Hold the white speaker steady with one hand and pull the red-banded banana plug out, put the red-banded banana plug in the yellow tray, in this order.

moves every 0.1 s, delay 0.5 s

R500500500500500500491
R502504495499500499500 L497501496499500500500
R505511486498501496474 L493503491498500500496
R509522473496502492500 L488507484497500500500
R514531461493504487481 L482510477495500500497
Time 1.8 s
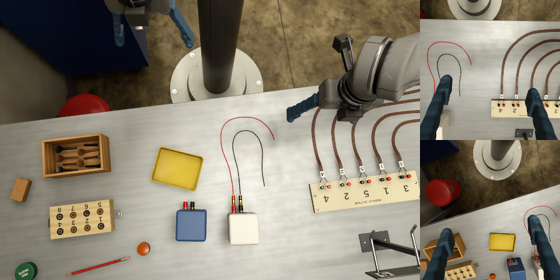C580 R471643326500600500600500497124e391597336 L561668293500600500600500497124e636618326

R517538454491505483500 L477512470493499500500
R519540450489506481484 L473514464491499500496
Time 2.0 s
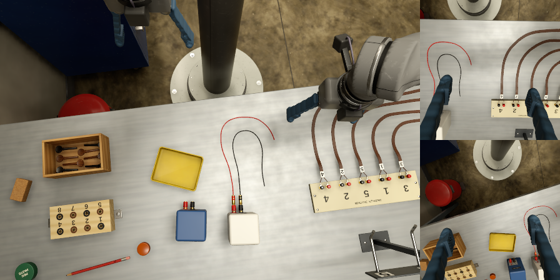C580 R472643326500600500600500497122e391597336 L561668292500600500600500497124e636618326

R519540449488506479500 L470515461490499500500
R518539450488506478485 L469515459488499500497
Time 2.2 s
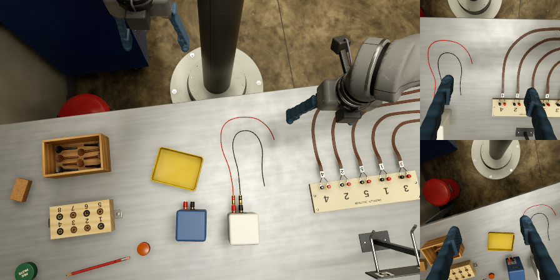C580 R473646322503600498600497496098e390600335 L560669290500600498600500497120e635618324

R517538451488506477500 L469515459487499501500
R517536453487507477485 L468516459486499501496
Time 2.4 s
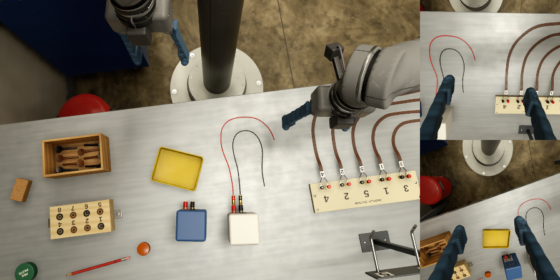C580 R475652315511599494599488494081e388607334 L556670286500600495600500497117e632618321

R517535454487507477500e488564519 L469516458486499501500
R517535455487507478494e492564520 L469516458486499500500
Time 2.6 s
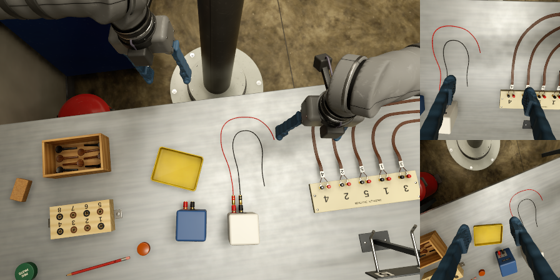C580 R478658307521597488597477492067e386615335 L552673280500600491600499498113e628619317

R517535455487507478500 L469515457486499500500
R518536455487507477500 L470515457486499500500
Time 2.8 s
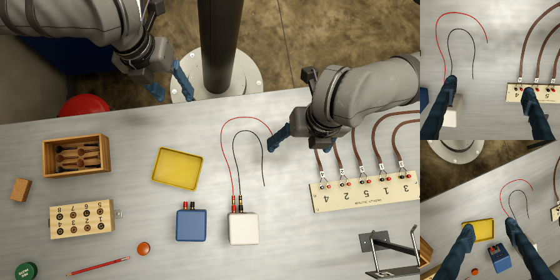C580 R481664300532593481593465491052e383624336 L547675273501599484600499499110e624620313

R518536455487507477500 L471515457487499501500
R519538455487507477500 L472515457487499501500
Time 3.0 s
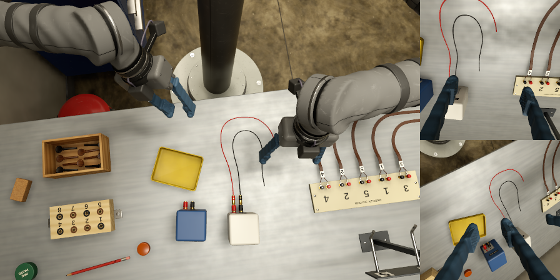C580 R484670292543587474588454490038e381634339 L542678267500597477600499499106e620622310

R521540454487507478500 L473514458488499501500
R523543454487506478500 L476514461490499500500
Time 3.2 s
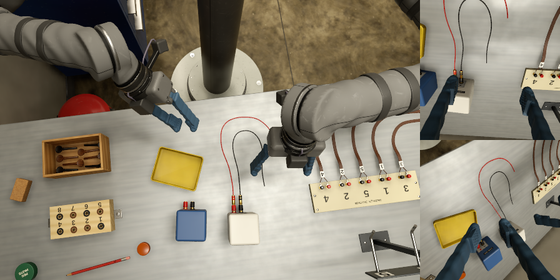C580 R487675285551579467582443490032e380644341 L537680260501595470600499500106e615623307

R522542456488506480500 L479512464491500500500e476504489
R521540460490506483500 L482510469493500500500
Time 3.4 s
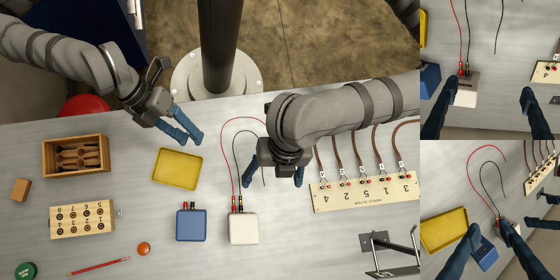C580 R490681278559570460574433491032e381654345 L532683253501593464600499501106e611625304

R518534466492505487500 L485509474
R515528473 L488507478
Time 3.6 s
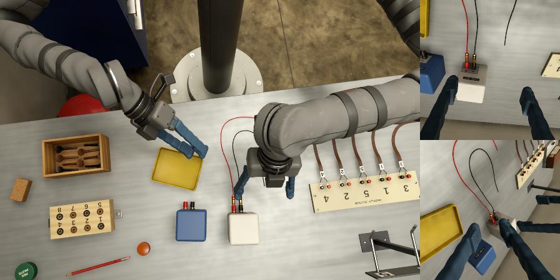C580 R493687271565560454565424494032e383663347 L528685247501591458600500502106e606627301

R510520481497502495500 L492506485
R506512489 L495503491
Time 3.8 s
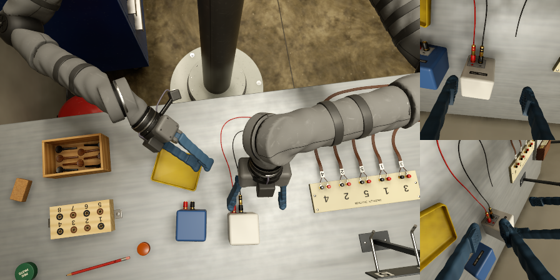C580 R497694263570549449556417497032e387672350 L524687241501589454600500502106e602628299

R503505495499501499500
hold
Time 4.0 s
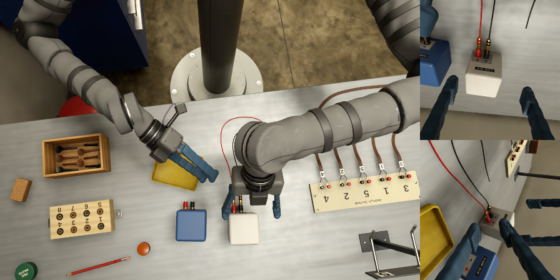C580 R500700258573541445549413499032e392679351 L521688236501587451600500502106e598628298

hold
hold
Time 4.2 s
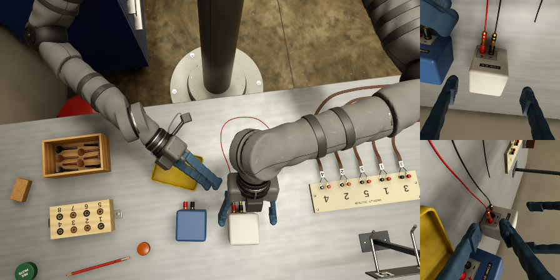C580 R502704254573538443546411501032e395681350 L520690233501587451600500502106e596629297

R501500500500500500496 L500501500
R503501498 L500506497
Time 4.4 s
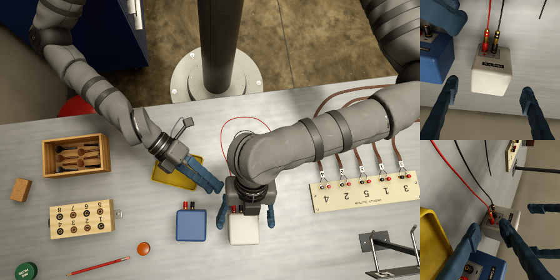C580 R503705253573537443545411501032e396682350 L519690232501587450600500502106e595629297

R505502496500500500490 L500513493500500500496
R509503494 L501521488500499500500
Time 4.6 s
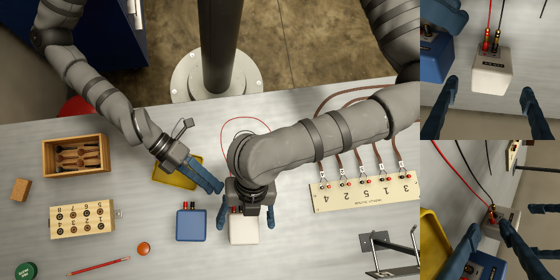C580 R503705253573537443545411501032e397682350 L519690232501587450600500502106e595629297

R511504492 L501526485500499500491
R512505492500499500500 L501528484
R512505492 L501526485499500500488
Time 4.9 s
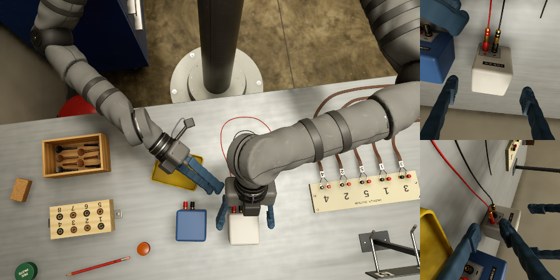C580 R503705253573537443545411501028e397682350 L519690232501587450600500502106e595629297

R510504493 L501522487
R508503494 L500517490
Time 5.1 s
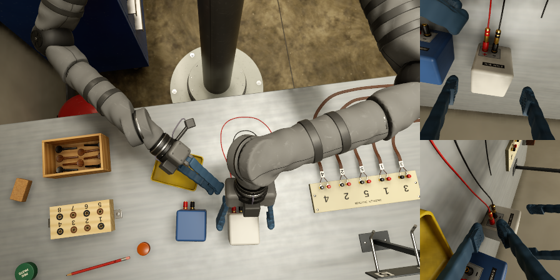C580 R504705252573537443545411501022e398683349 L519692231501587450600500502106e595631297

R505502496 L500511494
hold
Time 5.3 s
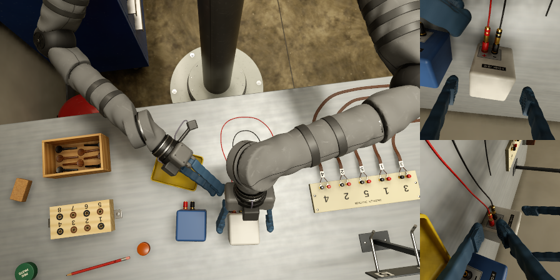C580 R506706251573537443545411501022e400683348 L520697228502587451600500503104e593633296

hold
L500500499500500500469
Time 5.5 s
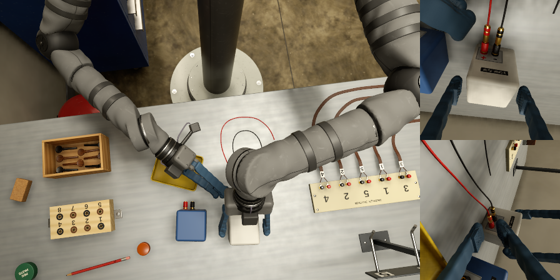C580 R508707250574537443545411501022e401683346 L520701226502587450600500503094e592635296

hold
hold
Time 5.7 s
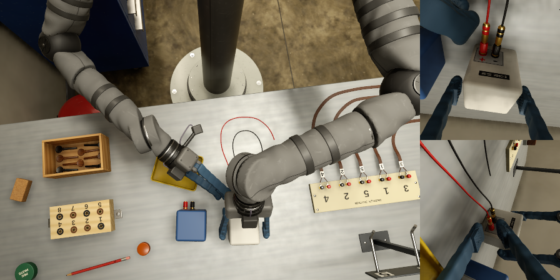C580 R509707249574537443545411501022e403683345 L520703224502587450600500503094e591637296

hold
hold
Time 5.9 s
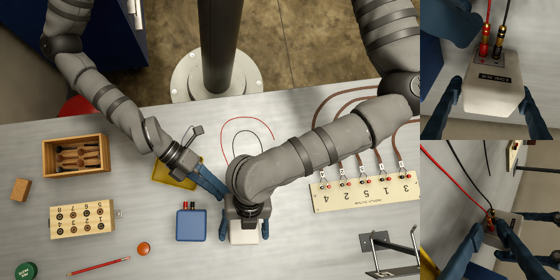C580 R509707248574537443545411501022e403683345 L520704224502587450600500503094e591637296

hold
hold
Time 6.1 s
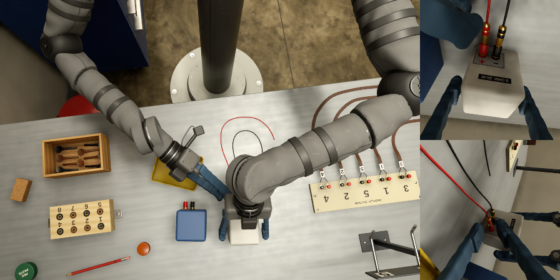C580 R509707248574537443545411501022e403683345 L520704224502587450600500503094e591637296

hold
R504502497
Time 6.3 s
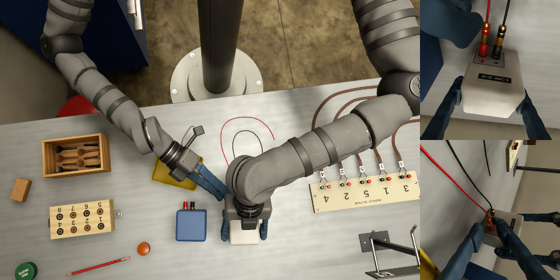C580 R509707248574537443545411501022e403683345 L520704224502587450600500503075e591637296

R508504494
R512506491
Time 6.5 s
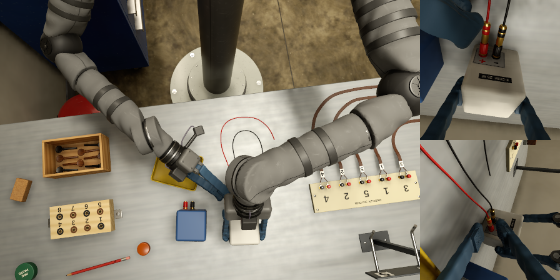C580 R509707248574537443545411501022e403683345 L520704224502587450600499503075e591637296

R513506490
R512506491
R509505492
R506504495
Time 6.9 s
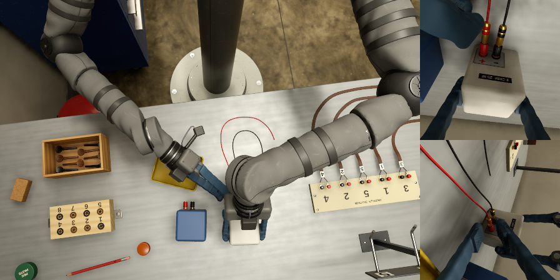C580 R510708248574537443545411501022e404683345 L520704224502587450600499503075e591637296

hold
hold
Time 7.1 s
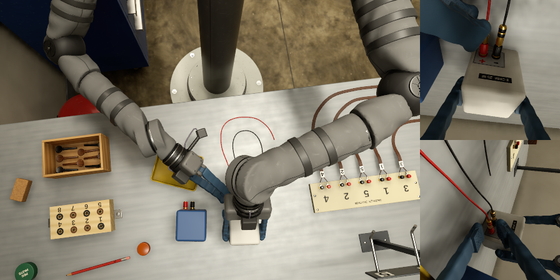C580 R512709246574537443545411501022e406683343 L520704224502587450600499503075e591637296

hold
R501500500500500500478
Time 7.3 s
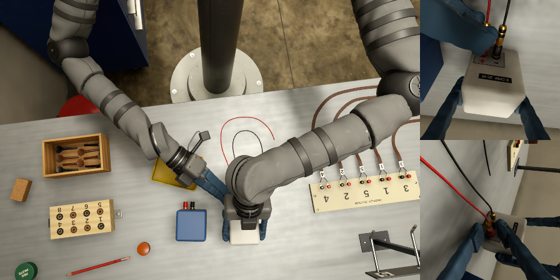C580 R514710245574537443545411501022e408683342 L520704224502587450600499503075e591637296

hold
hold
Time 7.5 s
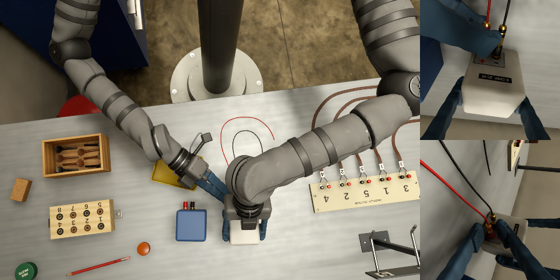C580 R514710244574537443545411501022e409683342 L520704224502587450600499503075e591637296

R500500500
hold
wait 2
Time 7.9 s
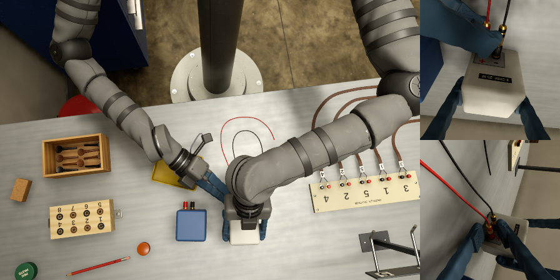C580 R515710244574537443545411501022e409683341 L520704224502587450600499503075e591637296

R500500502
R500500503
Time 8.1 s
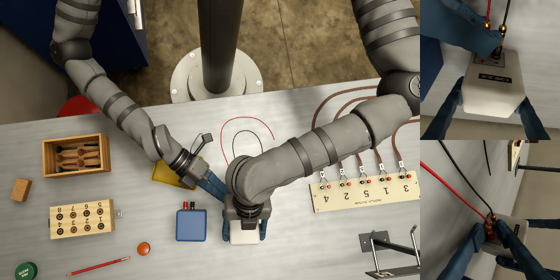C580 R515710244574537443545411501008e409683341 L520704224502587450600499503075e591637296

R500500504
R500500505500500501500
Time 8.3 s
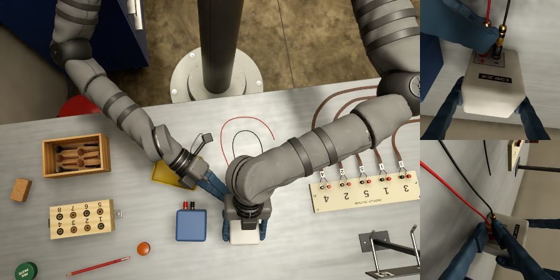C580 R515710244574537443545411501007e409683341 L520704224502587450600499503075e591637296

R500500505500500508500
R500500505500500516500
R500500505500500523500 L501500498
R500501505500500523500
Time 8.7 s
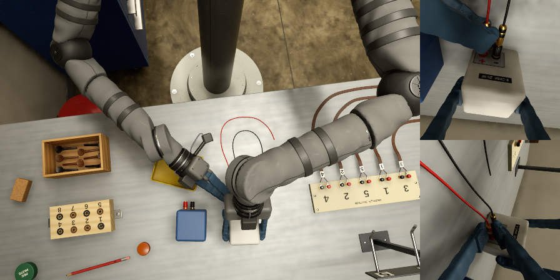C580 R515710244574537443545411501007e409684342 L520704224502587450600499502075e591637296

R500500505500500510500
R500500505501499495500
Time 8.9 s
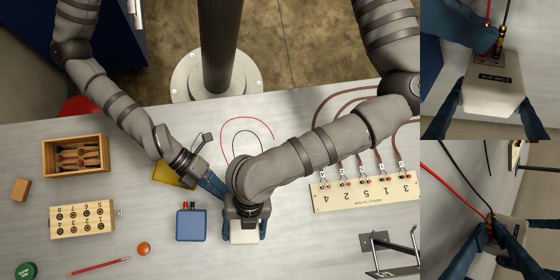C580 R515710244573537443546411501007e409684342 L520704224502587450600499502075e591637296

R500500505501499482500
R500500505501499479500
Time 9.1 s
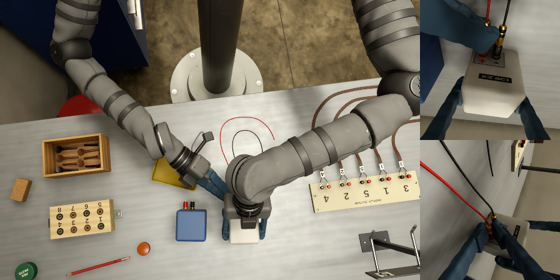C580 R515710245570543443554416502007e410682340 L520704225501587450600499502075e591637296

R500500505500500490500
R500500505500500505500
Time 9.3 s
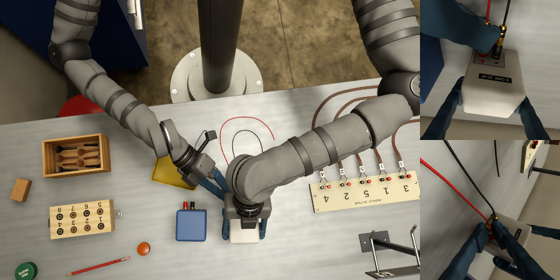C580 R515710245563552442564423502007e410679337 L520704225501587451600499502075e592637296

R500501505500500517500e504490489
R500501505500500522500e506484483
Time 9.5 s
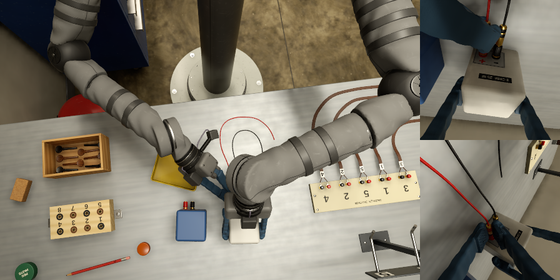C580 R515710245565550443561421502007e409681339 L520704225501587451600499502075e592637296

R500501505500500518500
hold
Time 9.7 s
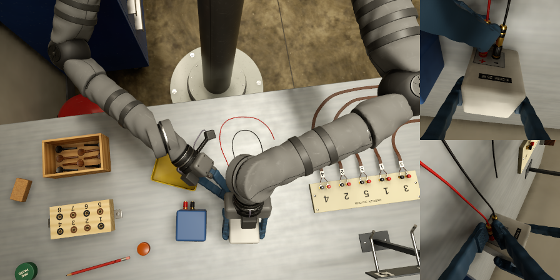C580 R515710246571542443552415502007e409683341 L520704225501587450600499502075e592637296

hold
hold
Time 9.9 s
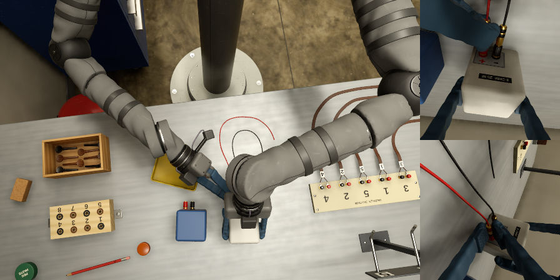C580 R515710246569544443555416502007e409682340 L520704225501587451600499502075e592637296

R500500501
hold
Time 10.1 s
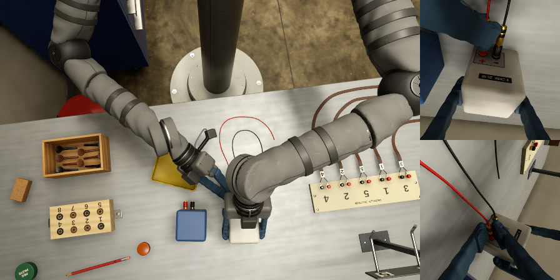C580 R515710246563552443564424502007e410680337 L520704225501587451600499502075e592637296

hold
R500500503
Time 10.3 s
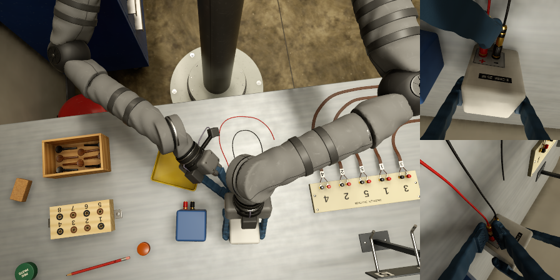C580 R515710247560555442569427502007e410679337 L520704224502587450600499502075e591637296

R500500505
R500500507
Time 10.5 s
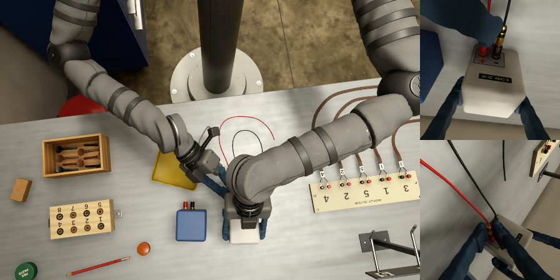C580 R514710247560556443569428502007e410679336 L520704224502587450600499502075e591637296

R500500509
R499500509
R499500509
R500500508
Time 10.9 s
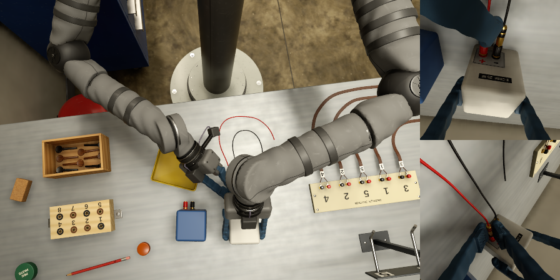C580 R514710247560556443569428502007e410679337 L520704224502587450600499502075e591637296

R500500507
hold
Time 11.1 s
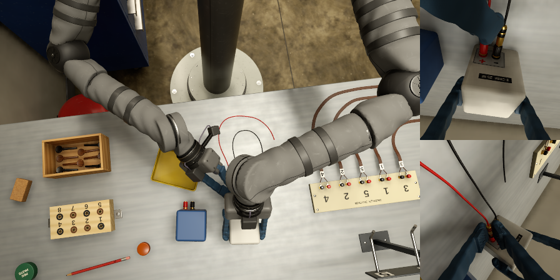C580 R515710248560556443569428502007e410679337 L520704224502587450600500503075e591637296

hold
hold
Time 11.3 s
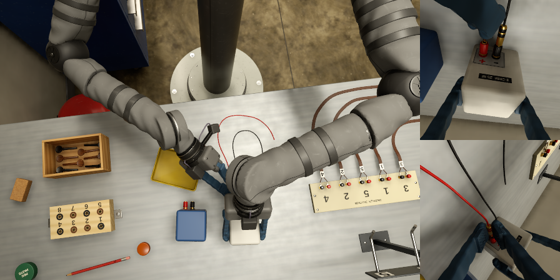C580 R514710250560556443569428502007e409679338 L520704224502587450600499503075e591637296

hold
R490496503503503504500 L500500500500500501531
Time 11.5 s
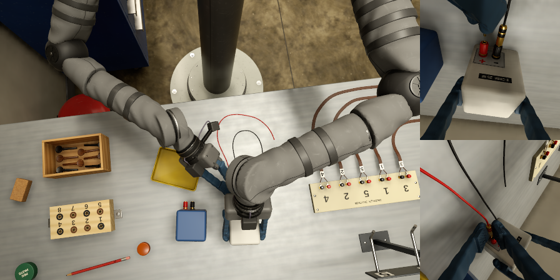C580 R514710251560556443569428502007e408680338 L520704224502587450600499503075e591637296

R480492506505506509500
R472490509508509513500
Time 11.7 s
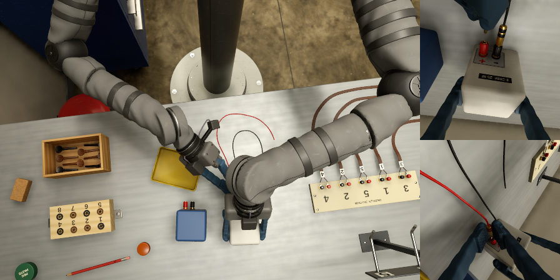C580 R514710252560556443569428502007e408680339 L520704224502587450600499503075e591637296

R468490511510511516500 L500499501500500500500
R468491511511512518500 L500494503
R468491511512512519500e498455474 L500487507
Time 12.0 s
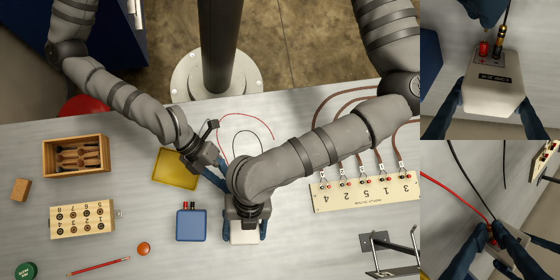C580 R514710252560556443569428502007e408679339 L520704224502587450600499503075e591637296

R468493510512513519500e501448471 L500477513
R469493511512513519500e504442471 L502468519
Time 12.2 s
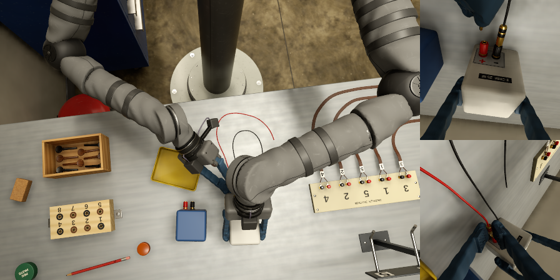C580 R511709253555560442573431497008e406676337 L520704224501587450600500503075e592637296

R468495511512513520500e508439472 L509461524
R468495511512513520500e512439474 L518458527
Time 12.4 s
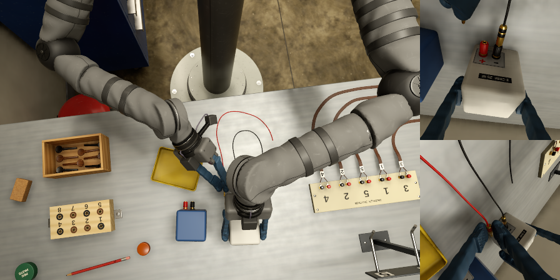C580 R506708255546568443578438489009e405671334 L520704224501587450600500503103e592637296

R467497511512513520500e515441477 L525461526
R466498511512513519500e518443480 L528466523
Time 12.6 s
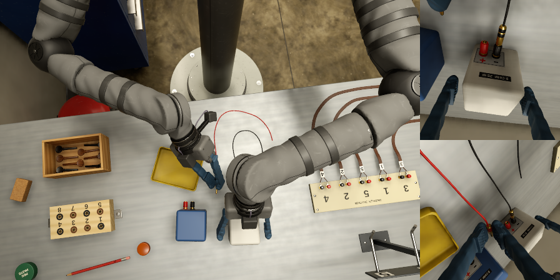C580 R501706257535575444583447481007e404664330 L520702225502587450600500503106e593635296

R464500512512513519500e519447483 L527473519
R463502513512513518500e518452487 L524479515
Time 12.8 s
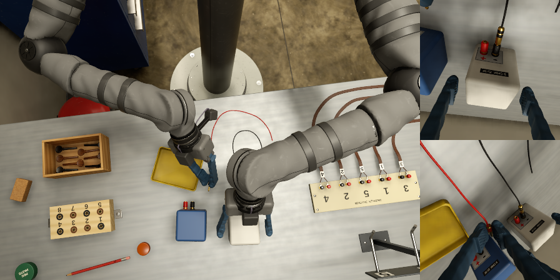C580 R496705258524581447586457472007e405655326 L520697228501586450600500503106e595632297

R465504512510511515500e514462491 L516487510
R470506510507508512500e508474495 L509493505
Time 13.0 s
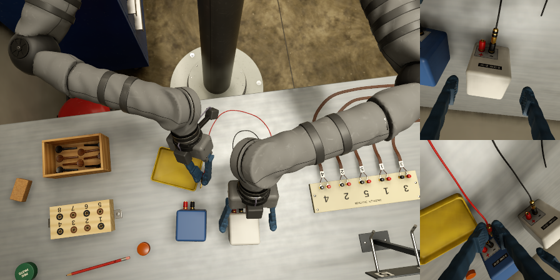C580 R491705260512586451587468464007e407646322 L523690233501586450600500503106e600627299

R480505506
L501499501
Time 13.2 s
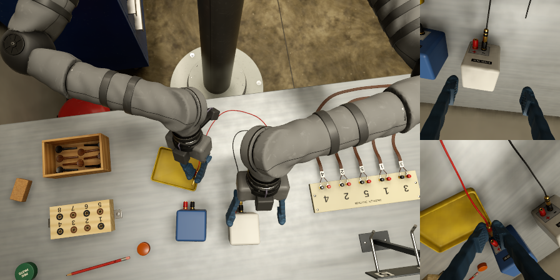C580 R486705262499590456587479456007e409637319 L527685236501586449600500503106e605625301

hold
R499500501
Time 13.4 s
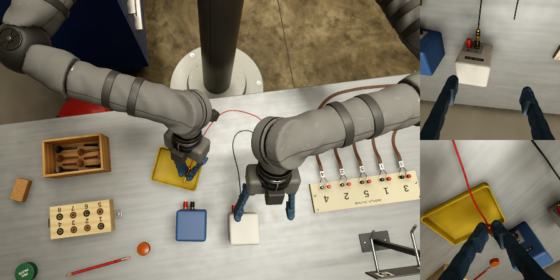C580 R480705264488592462586491449007e412630318 L531681239501586450600500503106e609623303

hold
hold
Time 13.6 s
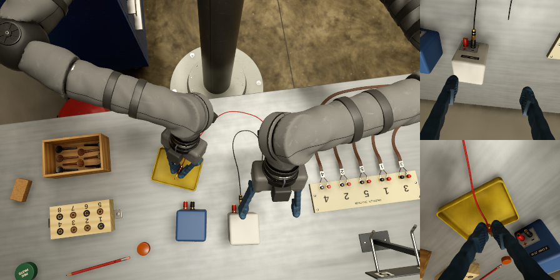C580 R475706265480592466584498445007e412627317 L532680239501586450600500503106e609623303

hold
R500506500
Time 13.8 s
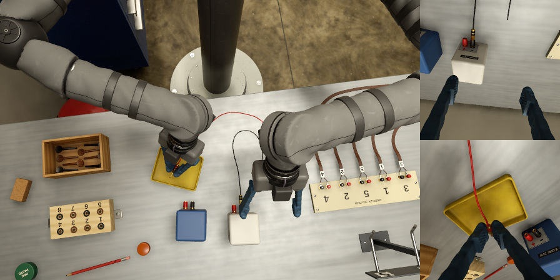C580 R474707266478592467583500445007e413627317 L533680239501587450600500503106e609623303

R500512500
R500517500
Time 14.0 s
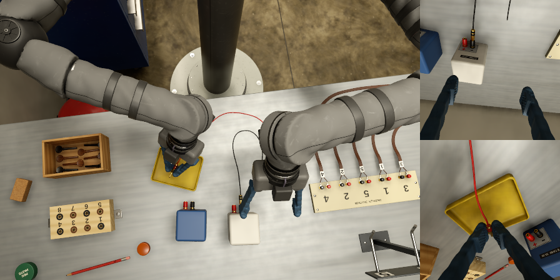C580 R474707266478592467583500445007e413627317 L533680239501587450600500503106e609623303

R500519500
R500517500
R500514500
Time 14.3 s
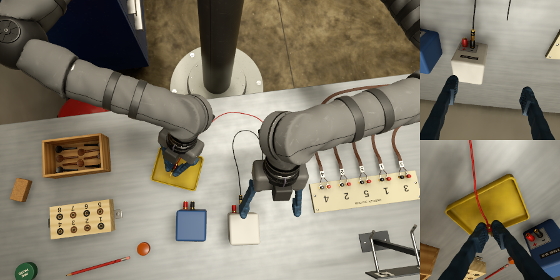C580 R474707266478592467583500445007e412627317 L533680239502587450600500503106e609623303

R500509500
hold
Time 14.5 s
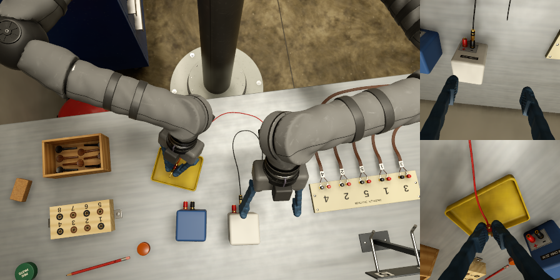C580 R474709266478592467583500445007e413628317 L533680239502587450600500503106e609623303

hold
hold
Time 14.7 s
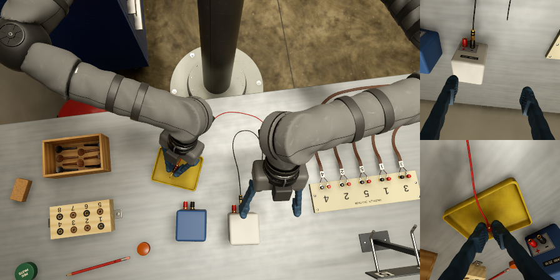C580 R474712266478592468583500444007e413630317 L533680239502587450600500503106e609623303

hold
R500500500500500500521
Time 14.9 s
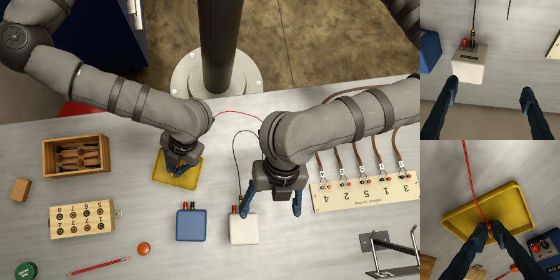C580 R474714266478592467583500444007e413631317 L533680239502587450600500503106e609623303

hold
hold
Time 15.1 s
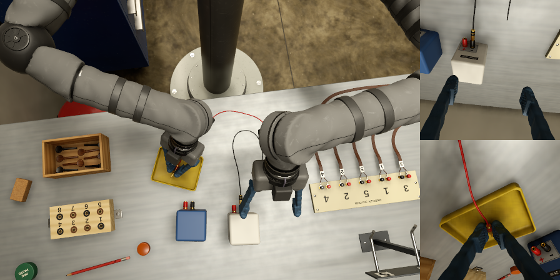C580 R474715266478592467583500445007e413632317 L533680239501587450600500503106e609623303

hold
hold
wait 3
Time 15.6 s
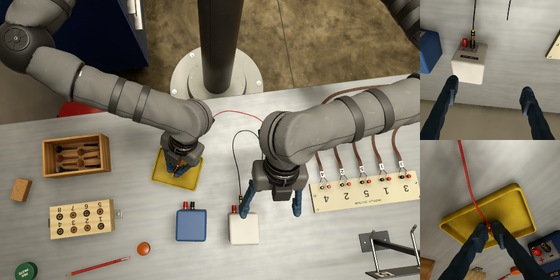C580 R474715266478592467583500445007e413632317 L533680239502587450600500503106e609623303

R500494500
R500483501
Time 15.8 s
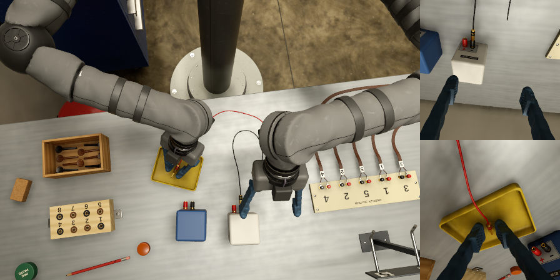C580 R474715266478592467583500445028e413632317 L533680239502587450600500503106e609623303

R501468503500500500517
R501454507
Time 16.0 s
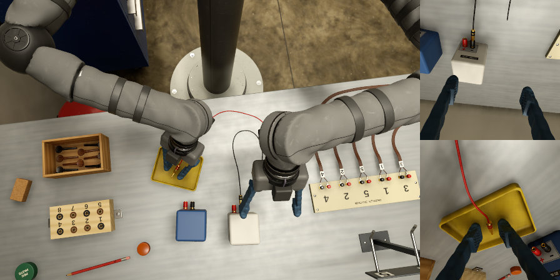C580 R474715266478592467583500445028e413632317 L533680239502587450600500503106e609623303

R502445511500500500538e494466503
R502443515
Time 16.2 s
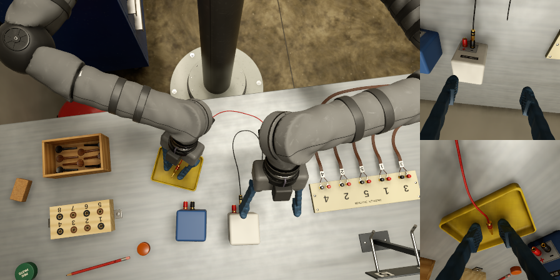C580 R474714266478592467583500445028e413631317 L533680239502587450600500503106e609623303

R503448517501500500531
R502456516
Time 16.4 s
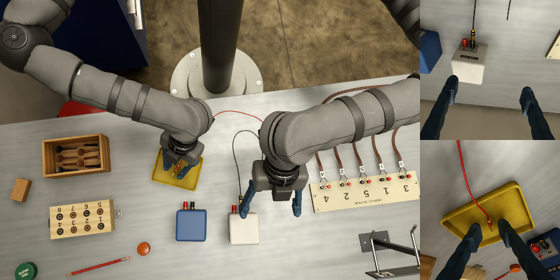C580 R474710266478592467583500445028e413629317 L533680239501587450600500503106e609623303

R502467512
R501481507
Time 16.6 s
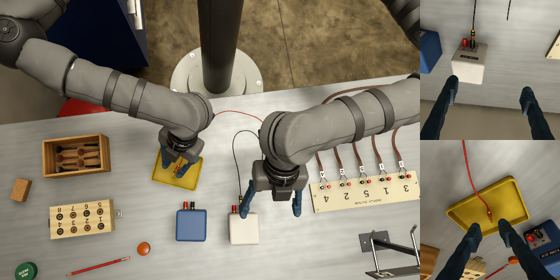C580 R474702268479592467583500445049e412623318 L533680239501587450600500503106e609623303

hold
R500497501
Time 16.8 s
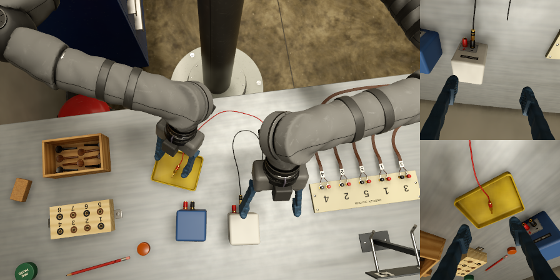C580 R475693270479592467583499445080e411618318 L533680239501587450600500503106e609623303

hold
hold
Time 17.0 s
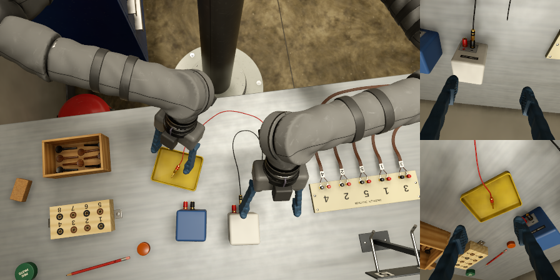C580 R475686273479592467584500445080e410613319 L533680239501587450600500503106e609623303

hold
hold
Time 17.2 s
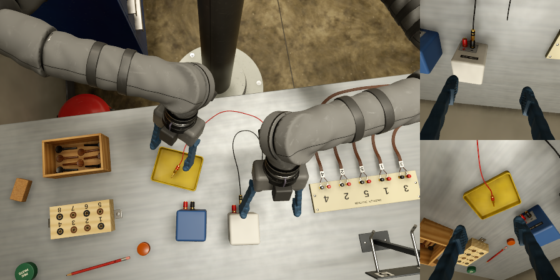C580 R475685273479592468583500445080e410612319 L533680239501587450600500503106e609623303

hold
hold
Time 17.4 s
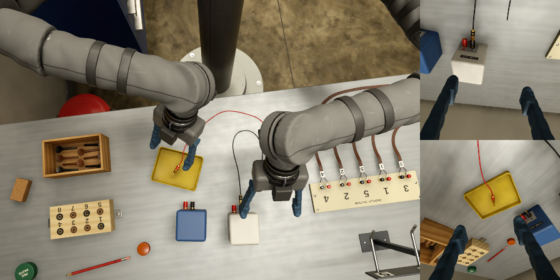C580 R475685273479592468583500445080e410612319 L533680239502587450600500503106e609623303

hold
hold
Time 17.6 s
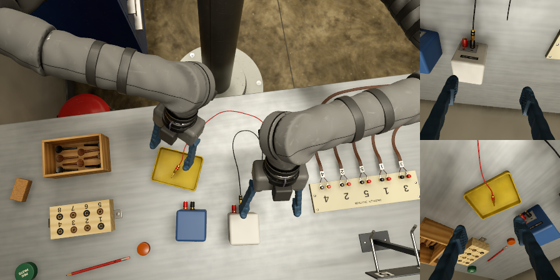C580 R475685273479592468583500445080e410612319 L533680239502587450600500503106e609623303

hold
hold
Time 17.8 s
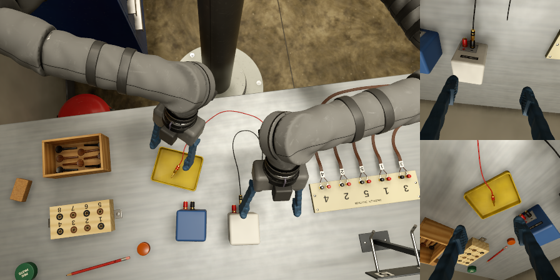C580 R475685273479592468583500445080e410612319 L533680239502587450600500503106e609623303

hold
hold
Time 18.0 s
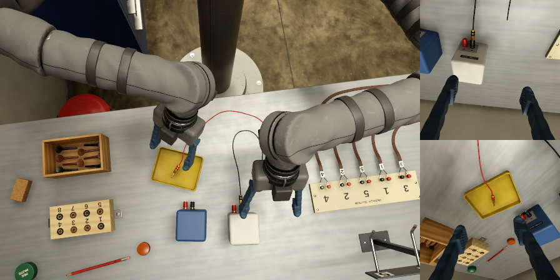C580 R475685273479592468583500445080e410612319 L533680239502587450600500503106e609623303

hold
hold
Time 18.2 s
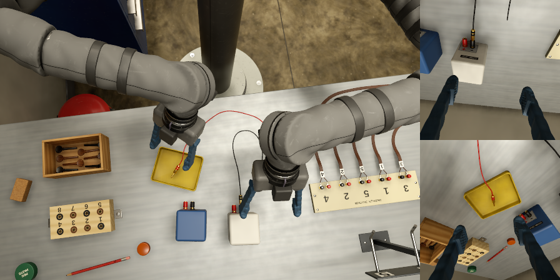C580 R475685273479592468583500445080e410612319 L533680239502587450600500503106e609623303

done
